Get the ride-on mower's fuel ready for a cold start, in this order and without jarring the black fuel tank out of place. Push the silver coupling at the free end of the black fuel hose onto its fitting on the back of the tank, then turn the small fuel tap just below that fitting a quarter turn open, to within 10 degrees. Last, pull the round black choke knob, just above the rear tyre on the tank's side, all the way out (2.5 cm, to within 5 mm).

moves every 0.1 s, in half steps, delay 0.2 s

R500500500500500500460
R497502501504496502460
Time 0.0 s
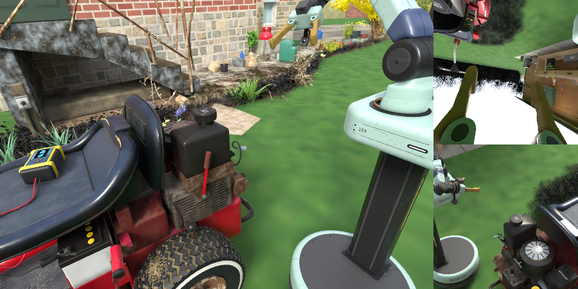C529 R545517423447547429576489436100e589482416

R495508502510492507460
R491514501519486510500
R488518502525480513460
R486518503526478515478
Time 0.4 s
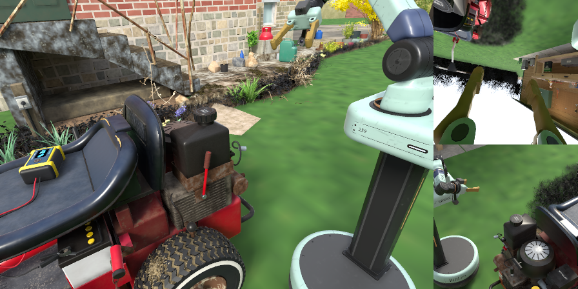C529 R545518423449549429579495439068e589483416

R485520505524476515500
R488520503524476515500
R488518503526476515500
R487516505526476515500
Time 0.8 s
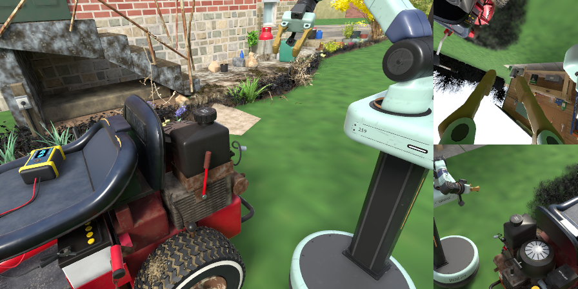C529 R542522424455557431588514454038e586484417

R487516505524476515500
R487518505525476513500
R487516505525474513500
R487516505522472514500
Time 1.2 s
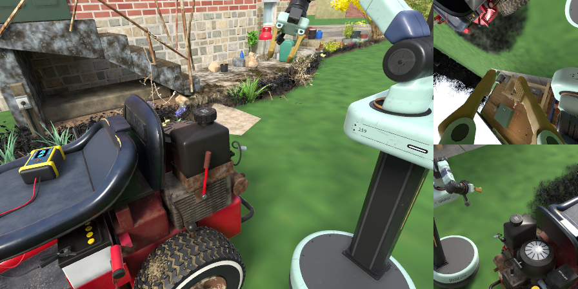C529 R539526425461565435592530475038e583485417

R486516507522474514500
R488516508522474514500
R488516508522472514500
R486516507522472514500
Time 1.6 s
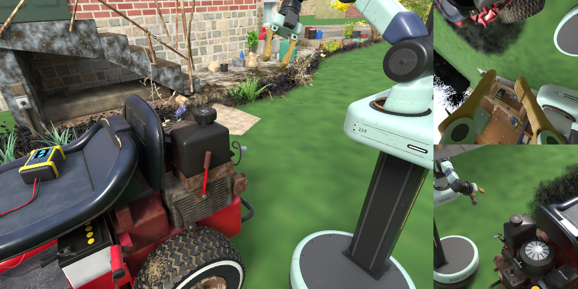C529 R536529426467572439591542500038e580486417

R486514507523472512500
R486514507523472512500
R485514509521472511500
R485514511521472513500
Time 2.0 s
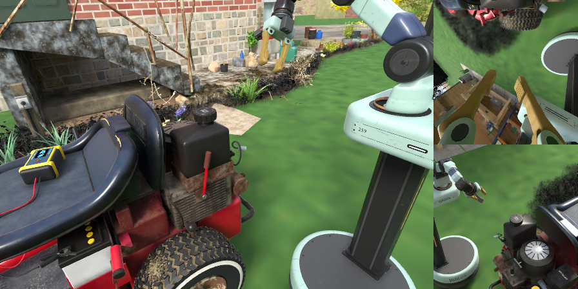C529 R533533428472579446584548527038e577488416

R485512511521472513500
R485512511521470511500
R485512511521470511500
R485512511521470511500
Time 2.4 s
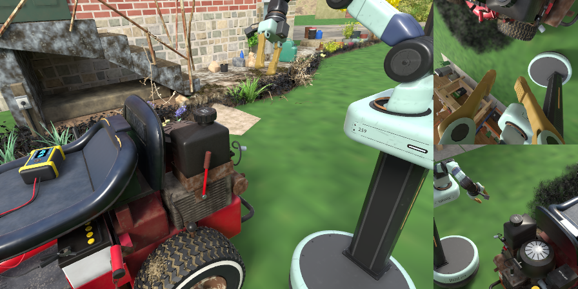C529 R530536430476585453571549551038e574489416

R485512511521470511500
R485512511519470510500
R482512512519470510500
R481512514520470509500
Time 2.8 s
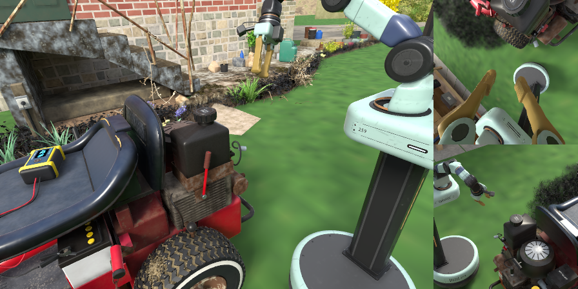C529 R527538432479590461552544573038e571491415

R482510512520470509500
R484510513520470509500
R484510513520470509500
R481510514520468509500
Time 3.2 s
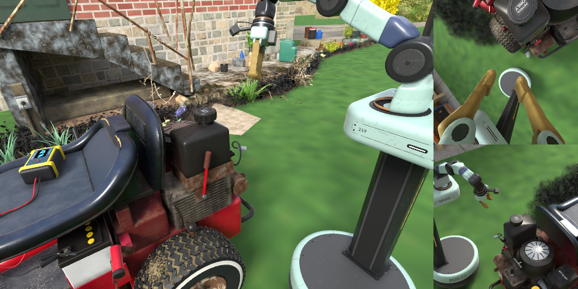C529 R523541435480593470531535588038e568493415

R479510513520468509500
R479508513518468508500
R481508514518468508500
R484508513517472507500
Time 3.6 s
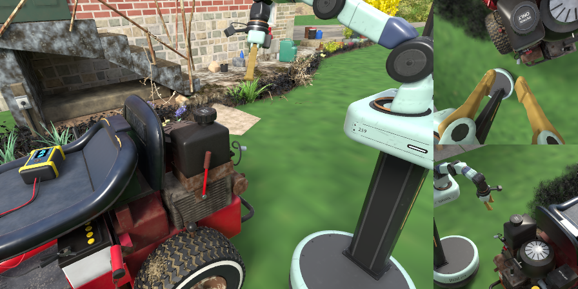C529 R519543437481596479507522597038e566494414

R487506510515478506500
R491502505509488504500
R495500502504496502500
hold
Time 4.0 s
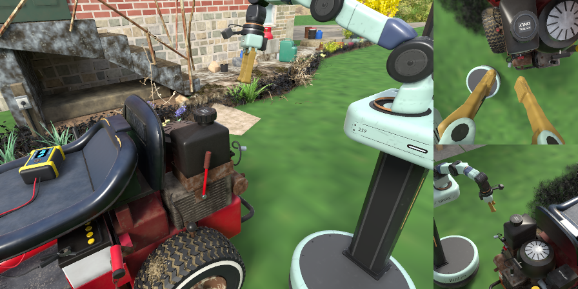C529 R516545440480597486487511599038e564496413

hold
hold
R500502500
R500510500e499512502
R500520500e499526502
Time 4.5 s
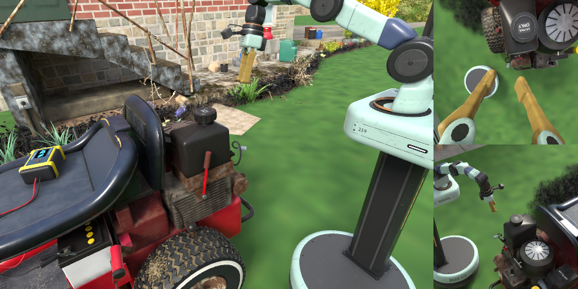C529 R515545440480597487486510599038e564496413

R500530500e500534500
R502540501e500538500
R502550501e501540498
R500556500e501540498
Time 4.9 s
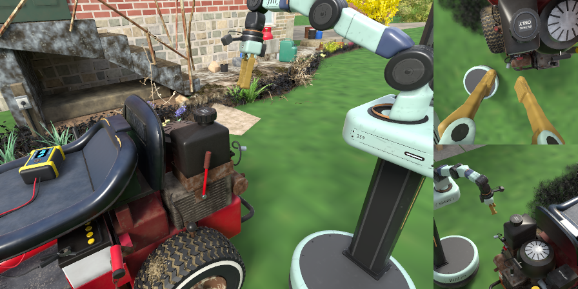C529 R515550440480597487486510599038e564500413

R500550500e501540498
R501542498e500542500
R501542498e500544500
R500544500e498546499
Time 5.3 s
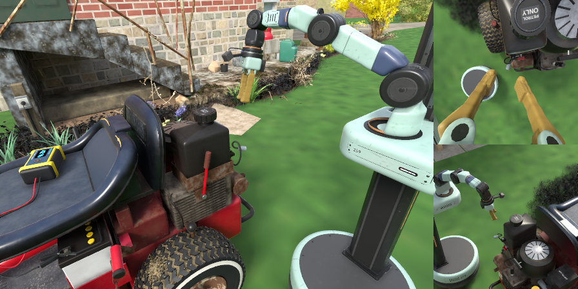C529 R515561440480597487486510599038e564509413

R500546500e498546499
R500544500e498546499
R500544500e498546499
R500544500e498546499
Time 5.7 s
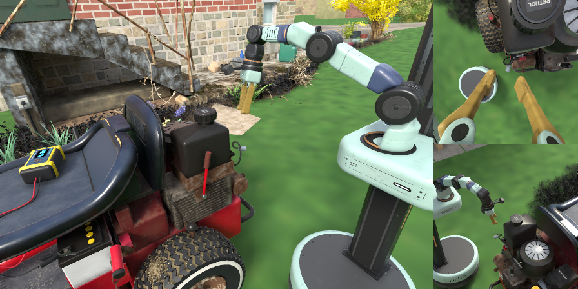C529 R515571440480597487486510599038e564519413

R500546500e500544500
R500546500e500544500
R500542500e500544500
R500542500e500544500
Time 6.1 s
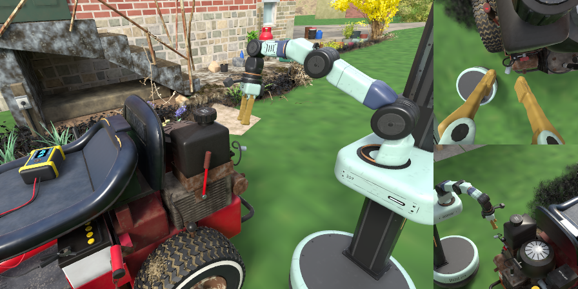C529 R515581440480597487486510599038e564528413

R500542500e498544499
R500544500e500544500
R500544500e500544500
R500542500e500544500
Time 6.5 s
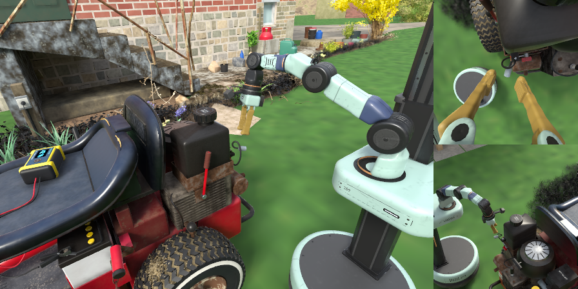C529 R515590440480597487486510599038e564538413

R500534500e497546501
R500526500e497542501
R501516498e497524503
hold
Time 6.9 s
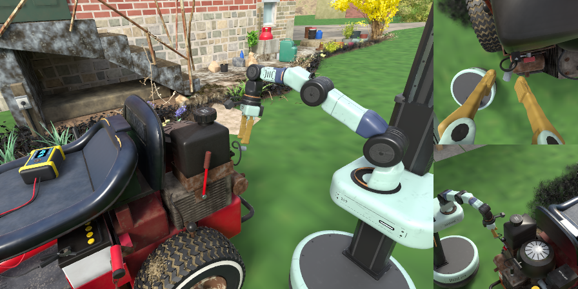C529 R515598440480597487486510599038e564548413

R500502500
hold
hold
hold
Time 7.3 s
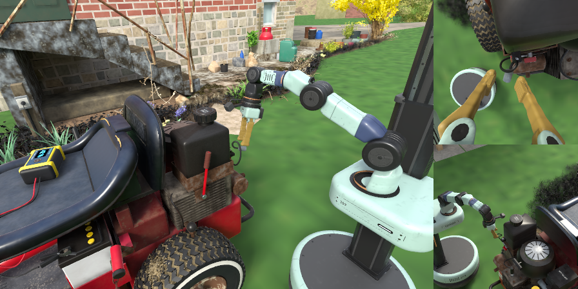C529 R515600440480597487486510599038e564551413

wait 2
R498512499498500499500
R495524496
R493530495496498498500
R496528494496498498500
R498520488494500498500
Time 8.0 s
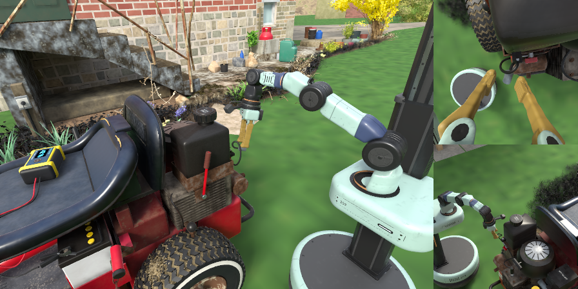C529 R515602440480597486487511598038e564551413

R500508478492500499500
R503500473487496499500
R505496472484496497500
R503496477486496498500
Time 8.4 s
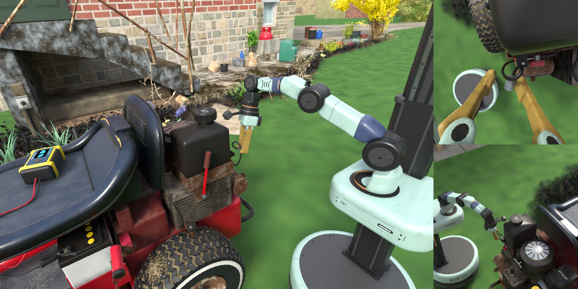C529 R514606437481597482486516598038e563552413

R503496482487498499500
hold
R502500496
hold
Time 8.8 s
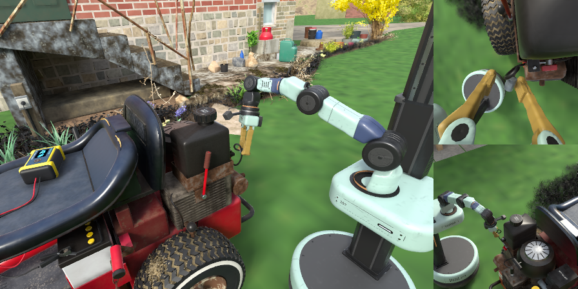C529 R515605432483594471484526595038e562554414

hold
hold
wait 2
R500500500500498500462
hold
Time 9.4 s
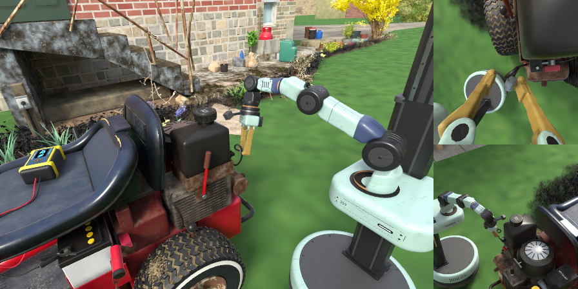C529 R515605431483594471484527595038e562554414

hold
hold
hold
hold
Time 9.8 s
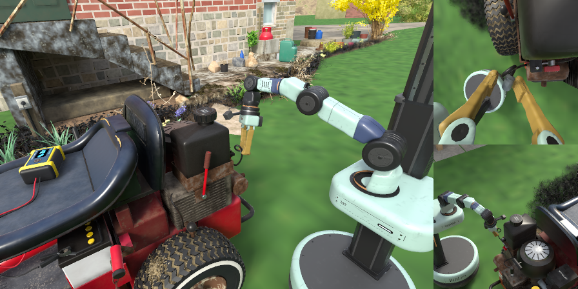C529 R515605431483594470483527595022e562555414

hold
hold
hold
hold
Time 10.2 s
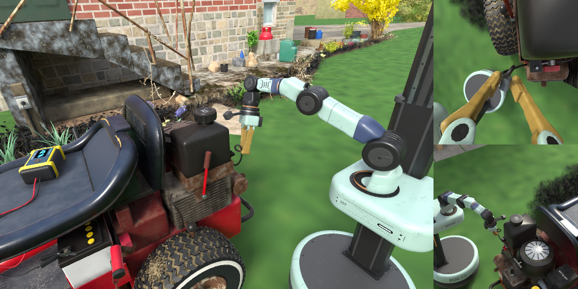C529 R515605432483594471483527595018e562555414

hold
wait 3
R497502501
hold
R498502499
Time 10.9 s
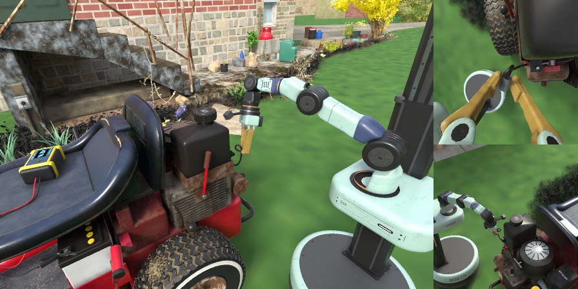C529 R515605431483594470483527595017e562555414

R498502499500502500500
hold
R499502502499500502500
R498500504499500508500
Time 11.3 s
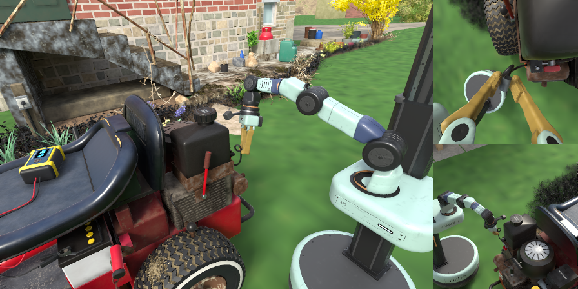C529 R515605431483594470484527595017e562555414

R496500505497498516500
R492498508495498526500
R491498511495498533500
R490498513495498537500
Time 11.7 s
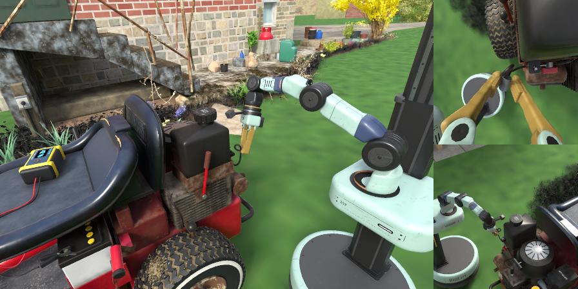C529 R515605432475592468480527594017e564552414

R488496512495498537500
R486496512495498537500
R486496512493498536500
R488494512493500536500
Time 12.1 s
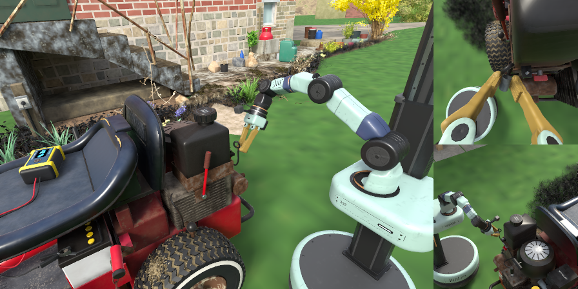C529 R513605435453581464472525593017e570547416

R486494512495500537500
R486494512495498537500
R486494512493498536500
R487494510493498536500
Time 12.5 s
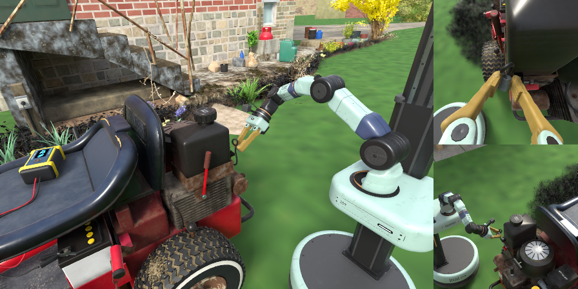C529 R510604437434564460465520591017e574548419

R487494510495498537500
R487494510495500537500
R486494507493500538500
R488494508493498538500
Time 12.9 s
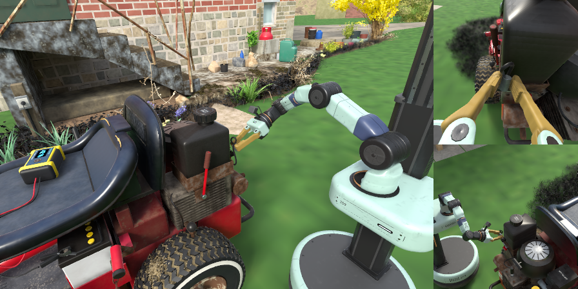C529 R507604439421543456458514590017e575554424

R488494508493498538500
R489492506493500538500
R489494506493500538500
R491494505495500533500
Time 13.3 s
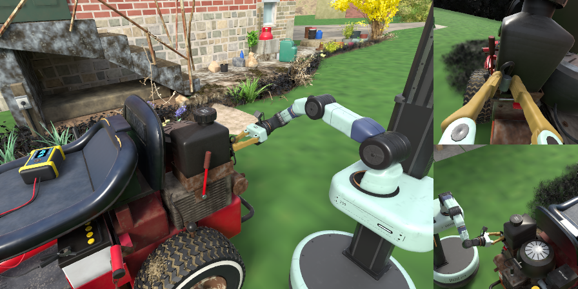C529 R504604441413519454454506588017e575565428

R495494502496500524500
R497492501496500514500
hold
hold
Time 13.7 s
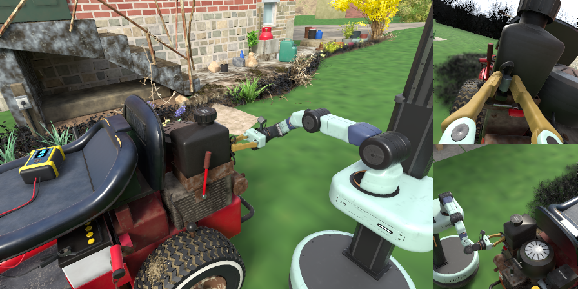C529 R503604441412500452452499588017e575577430

hold
hold
hold
R496494500
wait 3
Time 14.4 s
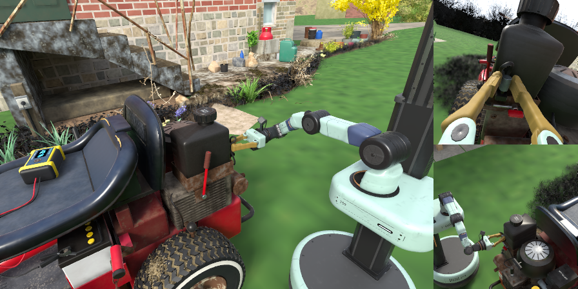C529 R503604441412499452452499588017e575579430

hold
R498494499
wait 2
R498496499
R498500499
R498504499
R497506501
R498508499
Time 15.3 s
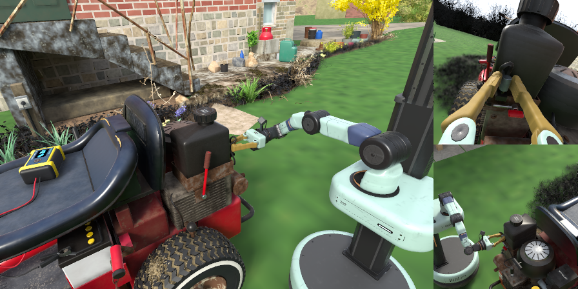C529 R503604441412499452452499588017e575579430

R498508499
hold
hold
hold
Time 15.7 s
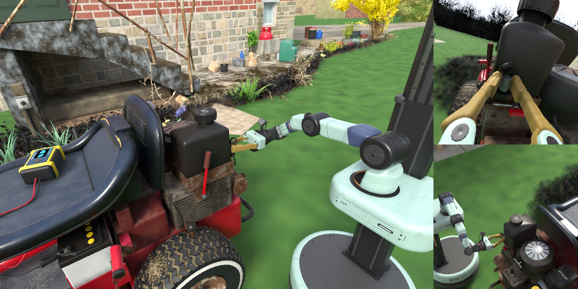C529 R503605441412498453453499588017e574581430

R498506499
R498510499
R500512500
R500512500
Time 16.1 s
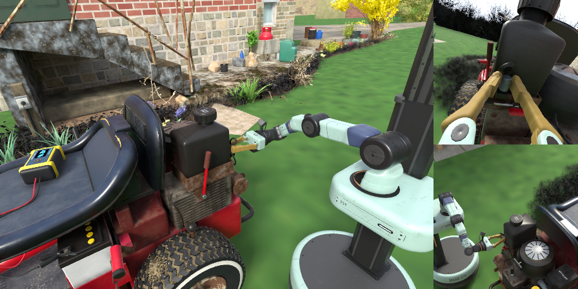C529 R503606441412498453453500588017e574581430

R498514499
R498518499
R498520499
R498522499
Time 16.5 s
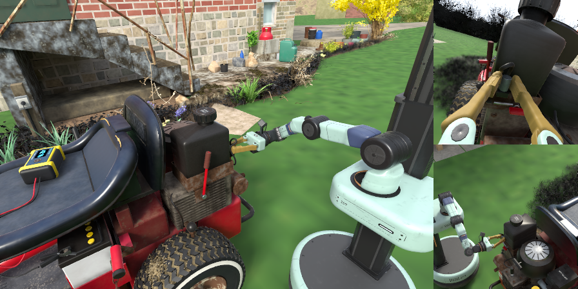C529 R503606441412497453453499588017e574584429

hold
R496518498
R496512500
R496506498
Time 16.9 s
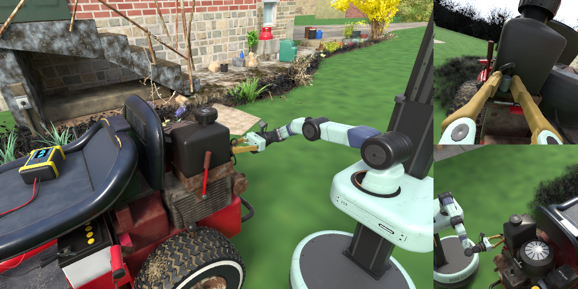C529 R504607441412496453453499588017e575585429

R498502499
R498500499
hold
hold
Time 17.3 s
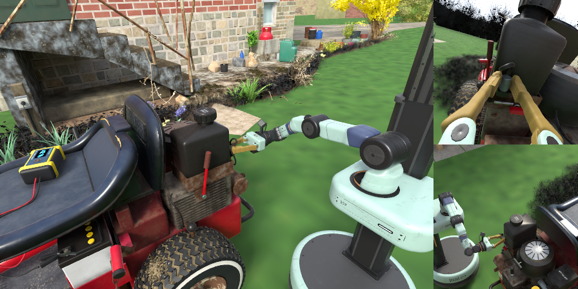C529 R503607441412498453453499588017e574583430

R498500499500500500510
hold
hold
hold
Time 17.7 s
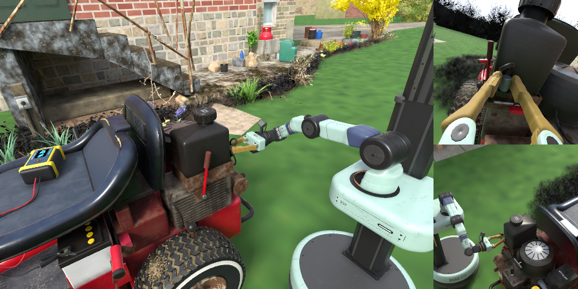C529 R503607441412498453453499588017e575583430

hold
hold
hold
hold
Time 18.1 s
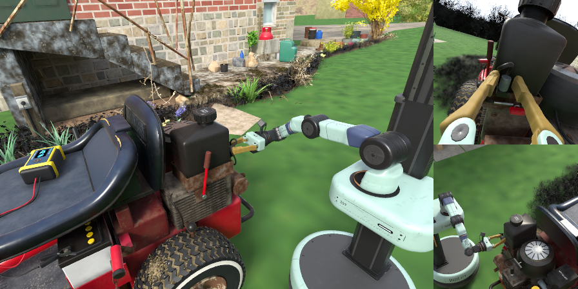C529 R503607441412498453453499588027e574583429

hold
hold
R500498500
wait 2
R511500505496502498500
R521502511492502494500
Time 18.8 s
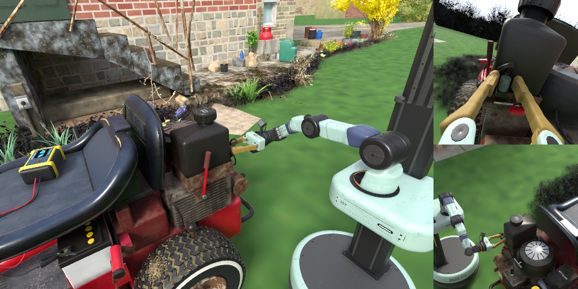C529 R503606441412498453453499588027e574582430

R521504513481504490500
R513506510471504486500
R507506509467504482500
R507508509467506482500
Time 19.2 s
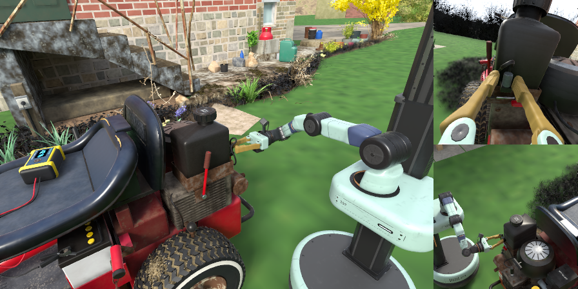C529 R507607443411498455455511589027e576581430

R505510509467506482500
R502512510466506483500
R500514511466506483500
R500514511467506482500
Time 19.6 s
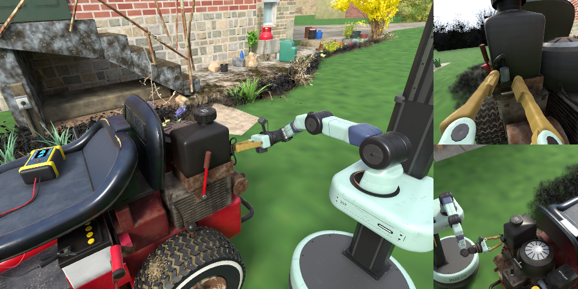C529 R508609445409499459462539584027e577580431

R500516511468506482500
R497516512468506482500
R497516512467504482500
R497516512467506482500
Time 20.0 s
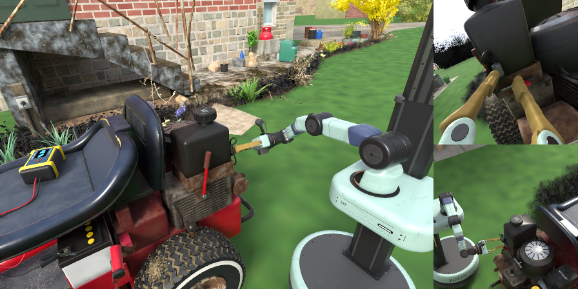C529 R508612448407502463472563573027e578581431

R497516512466506483500
R495516511466506483500
R495516511468506482500
R494514508468506482500
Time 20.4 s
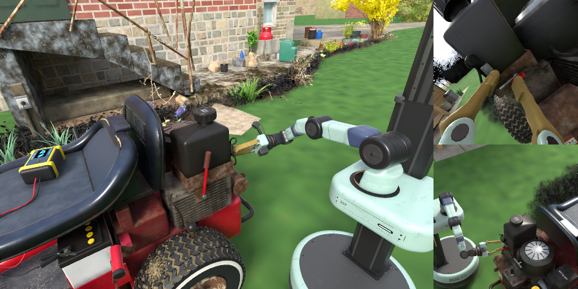C529 R507615450406505466484582555027e578584431

R492512508467506482500
R492512508467506482500
R491512505466506483500
R490510502468506484500
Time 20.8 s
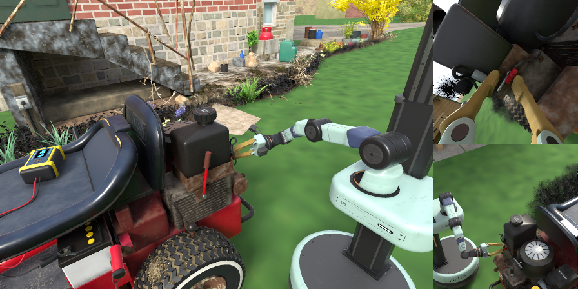C529 R506618452406509468498594533027e578587431

R486508498472504484500
R482508497479504489500
R482506497488502493500
R484504496
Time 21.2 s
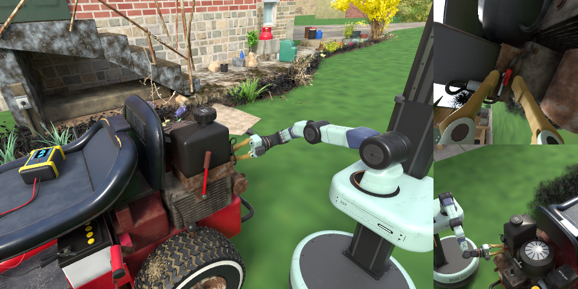C529 R503620452406513469510599511027e577588430

R490502498
hold
hold
hold
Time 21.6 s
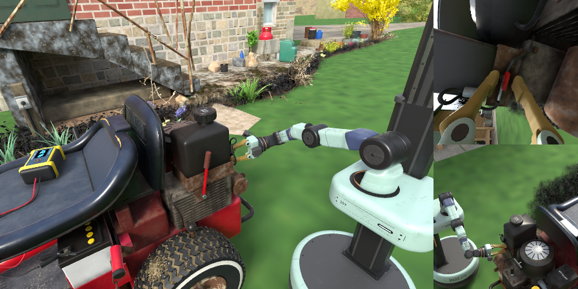C529 R500621452406514469513599508027e576591429

R500500500500502500473
hold
hold
hold
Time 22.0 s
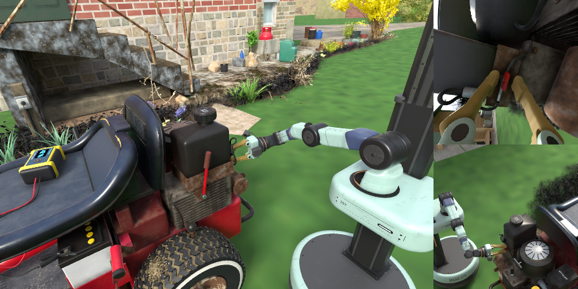C529 R500621452406514470513599508027e575590429

hold
hold
hold
hold
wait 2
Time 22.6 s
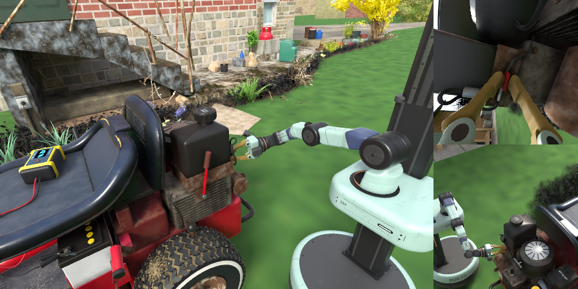C529 R500621452406514470513599507008e575589429

R500500500517496507500
R500500500548492516500
R500500500575488523500
R500500500589486526500
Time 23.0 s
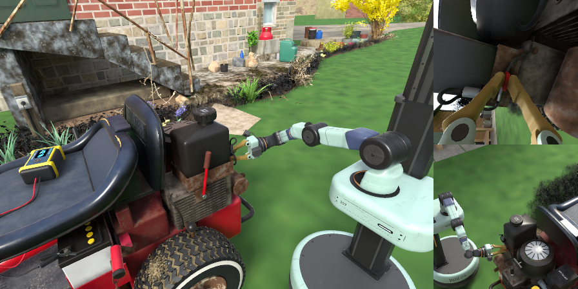C529 R500621452406514469511599511008e575590429

R500500500594486529500
R500500500598486530500
R500500500598486530500
R498500499598486530500
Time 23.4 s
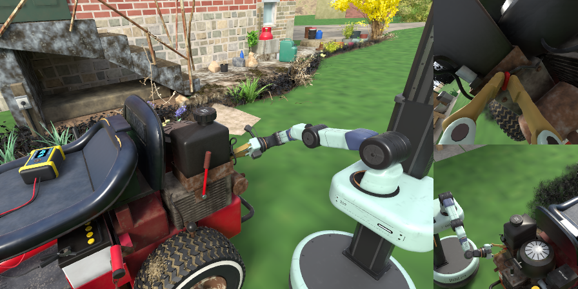C529 R500621452406513469489575565008e576591429

R498500499589488526500
R498500499573490522500
R498500499550494515500
R500500500526496506500
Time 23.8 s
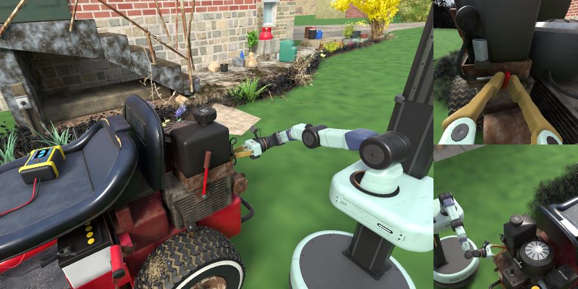C529 R500621452406513469471514595008e576591429

hold
R498500499504500502500
hold
hold
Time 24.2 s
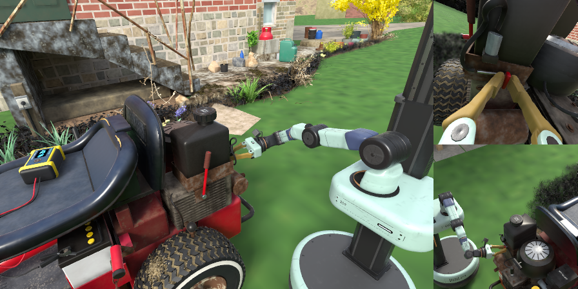C529 R500621452406514469467491594008e576591429

hold
R498500499504500502518
hold
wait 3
R500500500
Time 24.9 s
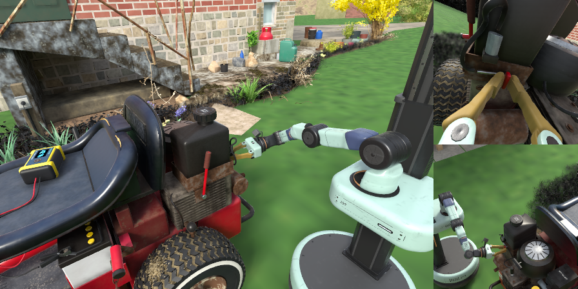C529 R500621452406514469467491594009e576591429

hold
hold
R508498501
R519498506
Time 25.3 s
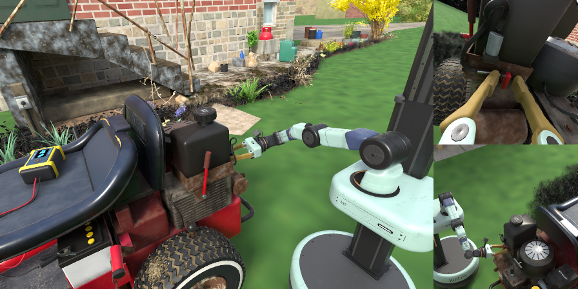C529 R500621452406514469468490594026e576591429

R532506511499504497500
R540516513496510494500
R539528510493518491500
R534534506493522486506
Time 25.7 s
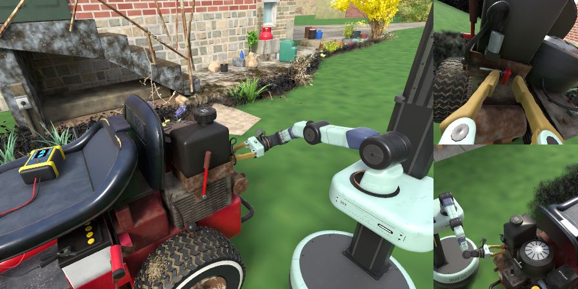C529 R504622453406515470469490594027e577587430

R529532499492526484500
R525528493493528482512
R521524485491528479500
R519518480490528478519
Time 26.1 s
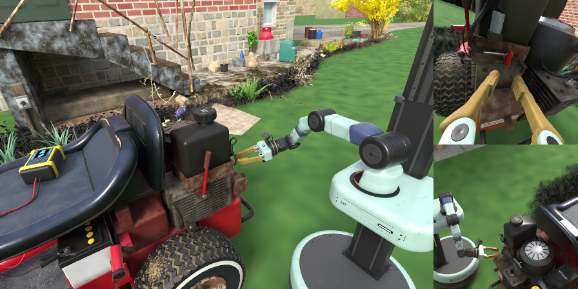C529 R512628455404522485484497599027e580577432

R518514477490528476500
R519514475490528476506
R519512471489526474500
R518510468487524473507
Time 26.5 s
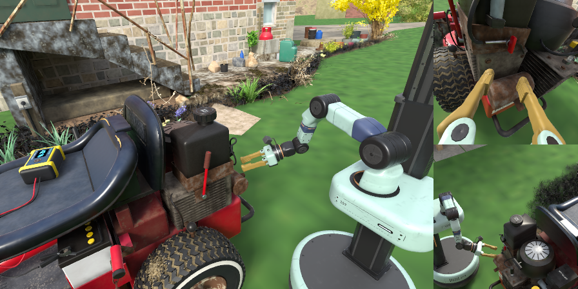C529 R516632451407536504506504600046e579564430

R514506462487522473500
R510502456485522474500
R496496448480520476500
R480494439476516479500
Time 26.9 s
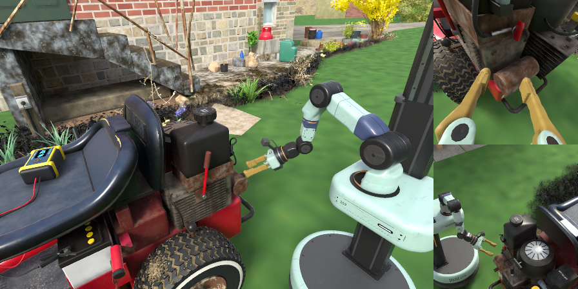C529 R520634444418554517526509596059e575552423

R458494430475510483500
R438496422472506488500
R425500421473502491500
R422504422477498493500
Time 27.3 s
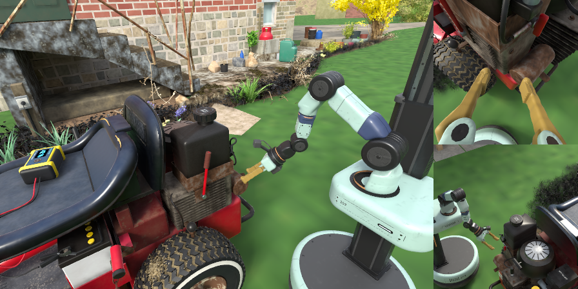C529 R516633432430569517540519590059e568543411

R422508422482496492500
R424514422483496493500
R425520425488498493500
R426526428493500491500
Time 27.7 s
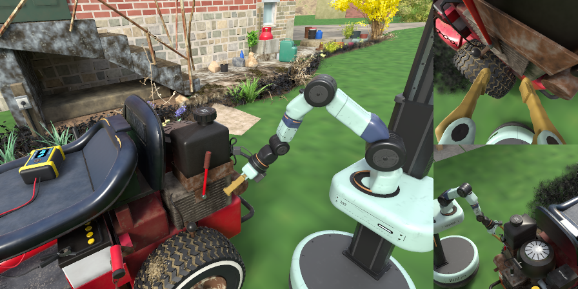C529 R500633415435576505543530585059e560544400

R430534440501506492500
R437538454508510492500
R450536470510510496500
R460526487510510502500
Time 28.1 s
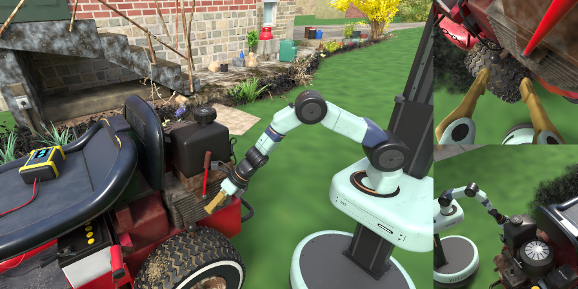C529 R485639400441581503547531583059e551552391

R466522494513510505500
R468522493515510506500
R463530495516512509500
R457544499519516510500
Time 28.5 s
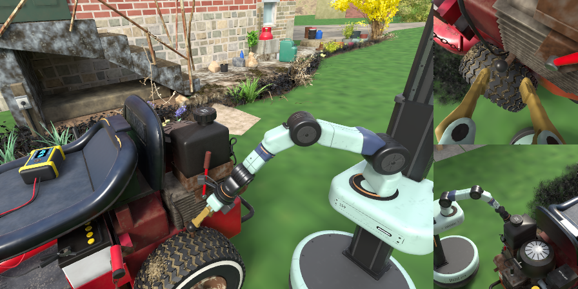C529 R476646395443581514554524581059e547563384

R462542503516512509500
R470534509
R477524512
R485518509
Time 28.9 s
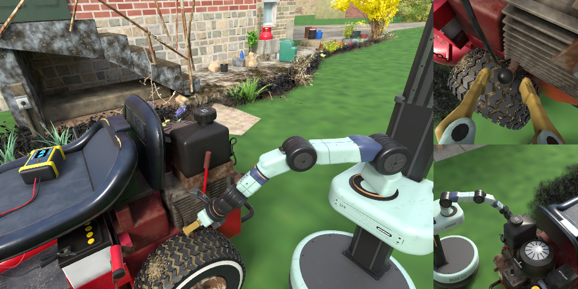C529 R468653394441575529560517578059e544578378

R492510503e507532503
hold
R500502500
hold
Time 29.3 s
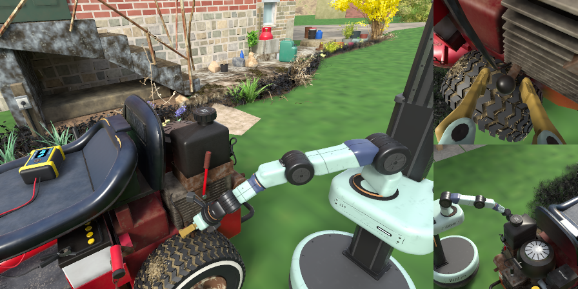C529 R465657396440575530560517578059e544588379

R500500500500500500460
R500498500500500500460
R500500500500500500460
R500500500
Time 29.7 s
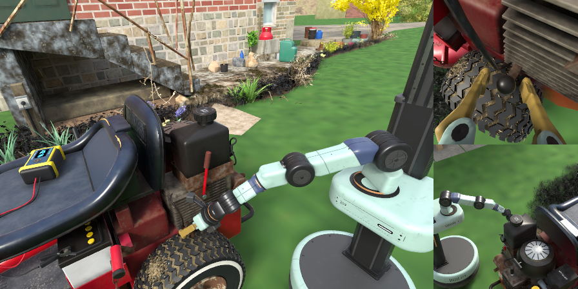C529 R465657396440575530560517578059e545589379

hold
R500500500500500500460
R497498497499500502490
R497498497499500502490
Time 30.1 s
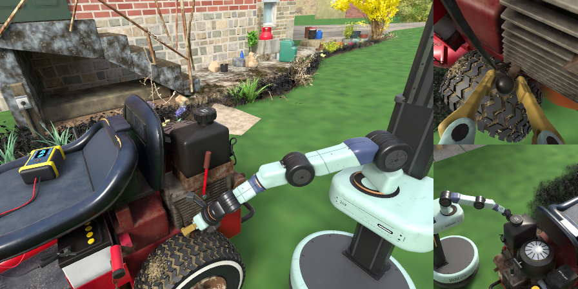C529 R465657396441575530561517578035e545589379

R497498497499498502490
R497492497
R497484497
R497474497497500503500
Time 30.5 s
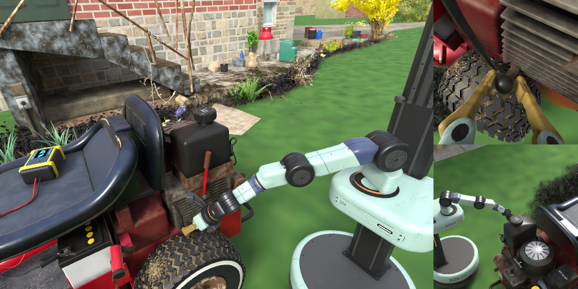C529 R465657396441575531561515578034e545589379

R497466497
R497458497
R497456497
R494460498
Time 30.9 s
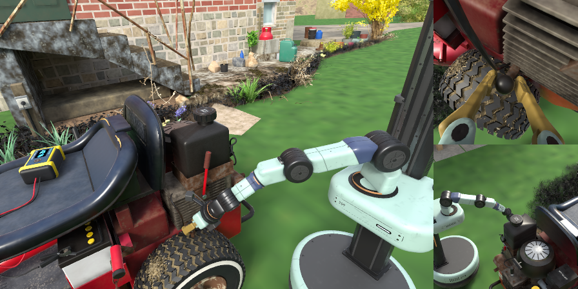C529 R465656396442576530560514579034e544584379

R494466500
R492468499496504509500
R493470501
hold
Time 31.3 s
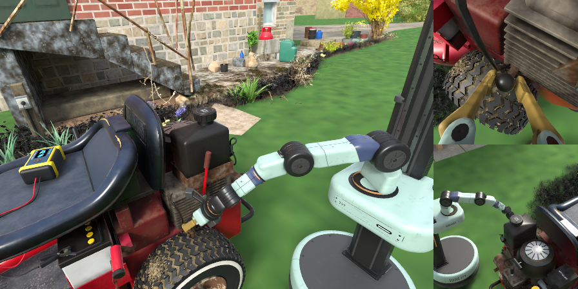C529 R466652396443576530559514579034e544580379

hold
R502496501500500500500
hold
hold
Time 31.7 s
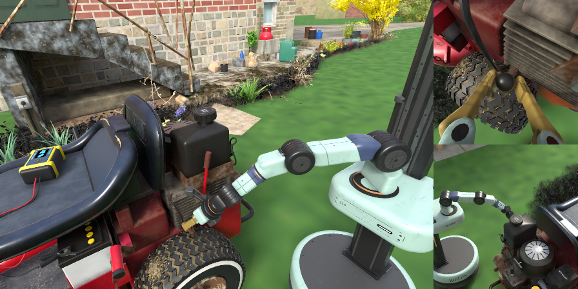C529 R466651396442575530560515579033e544579379

hold
R502498501
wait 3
R502498501500500500525
hold
hold
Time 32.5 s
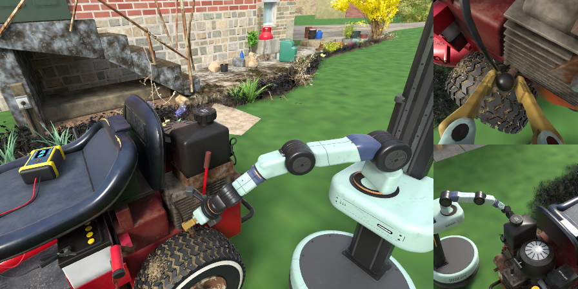C529 R466651396442576530560514579033e544579379

hold
hold
hold
R500500500
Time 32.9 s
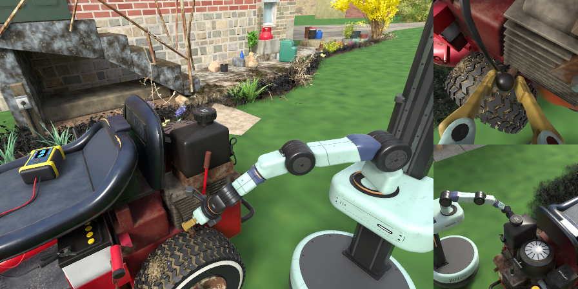C529 R466651396442576530560514579038e544579379

R499484497497502503500
R500462494
R512450488498498499500
R521448485500496494500
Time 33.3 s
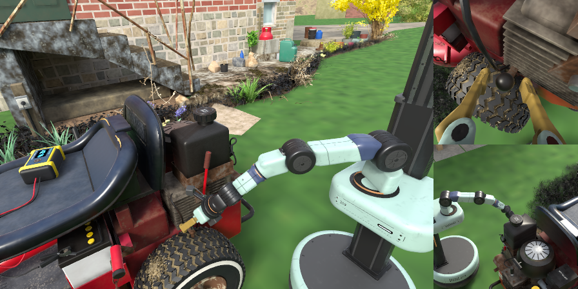C529 R466649396441575530560515579058e544577379

R530450485501496492500
R534454486499496491500
R533462488
R527472492500498496500
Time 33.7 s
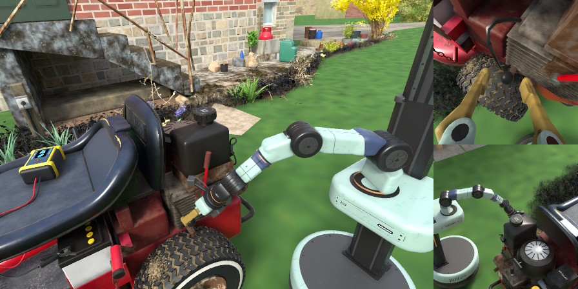C529 R470638393443577528559514580058e546564378

R517486496
R507496499
hold
hold
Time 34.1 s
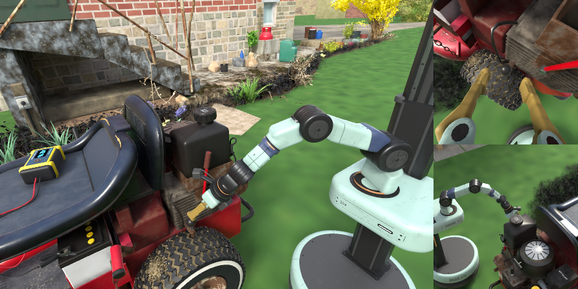C529 R475632391445579527557513581058e549555377

hold
hold
hold
hold
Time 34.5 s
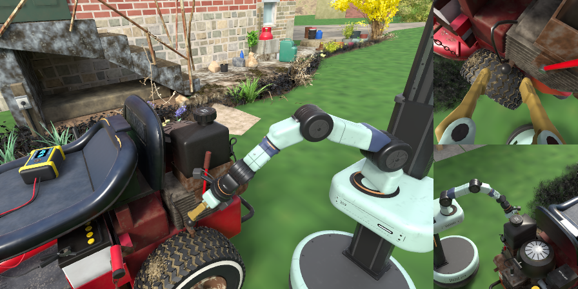C529 R475632391445579527558513581058e549555377

hold
hold
hold
hold
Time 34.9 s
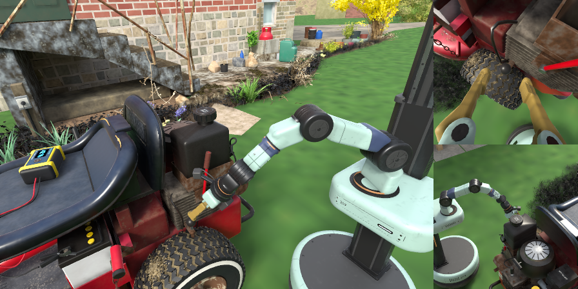C529 R475632391445579527558513581058e549555377

done
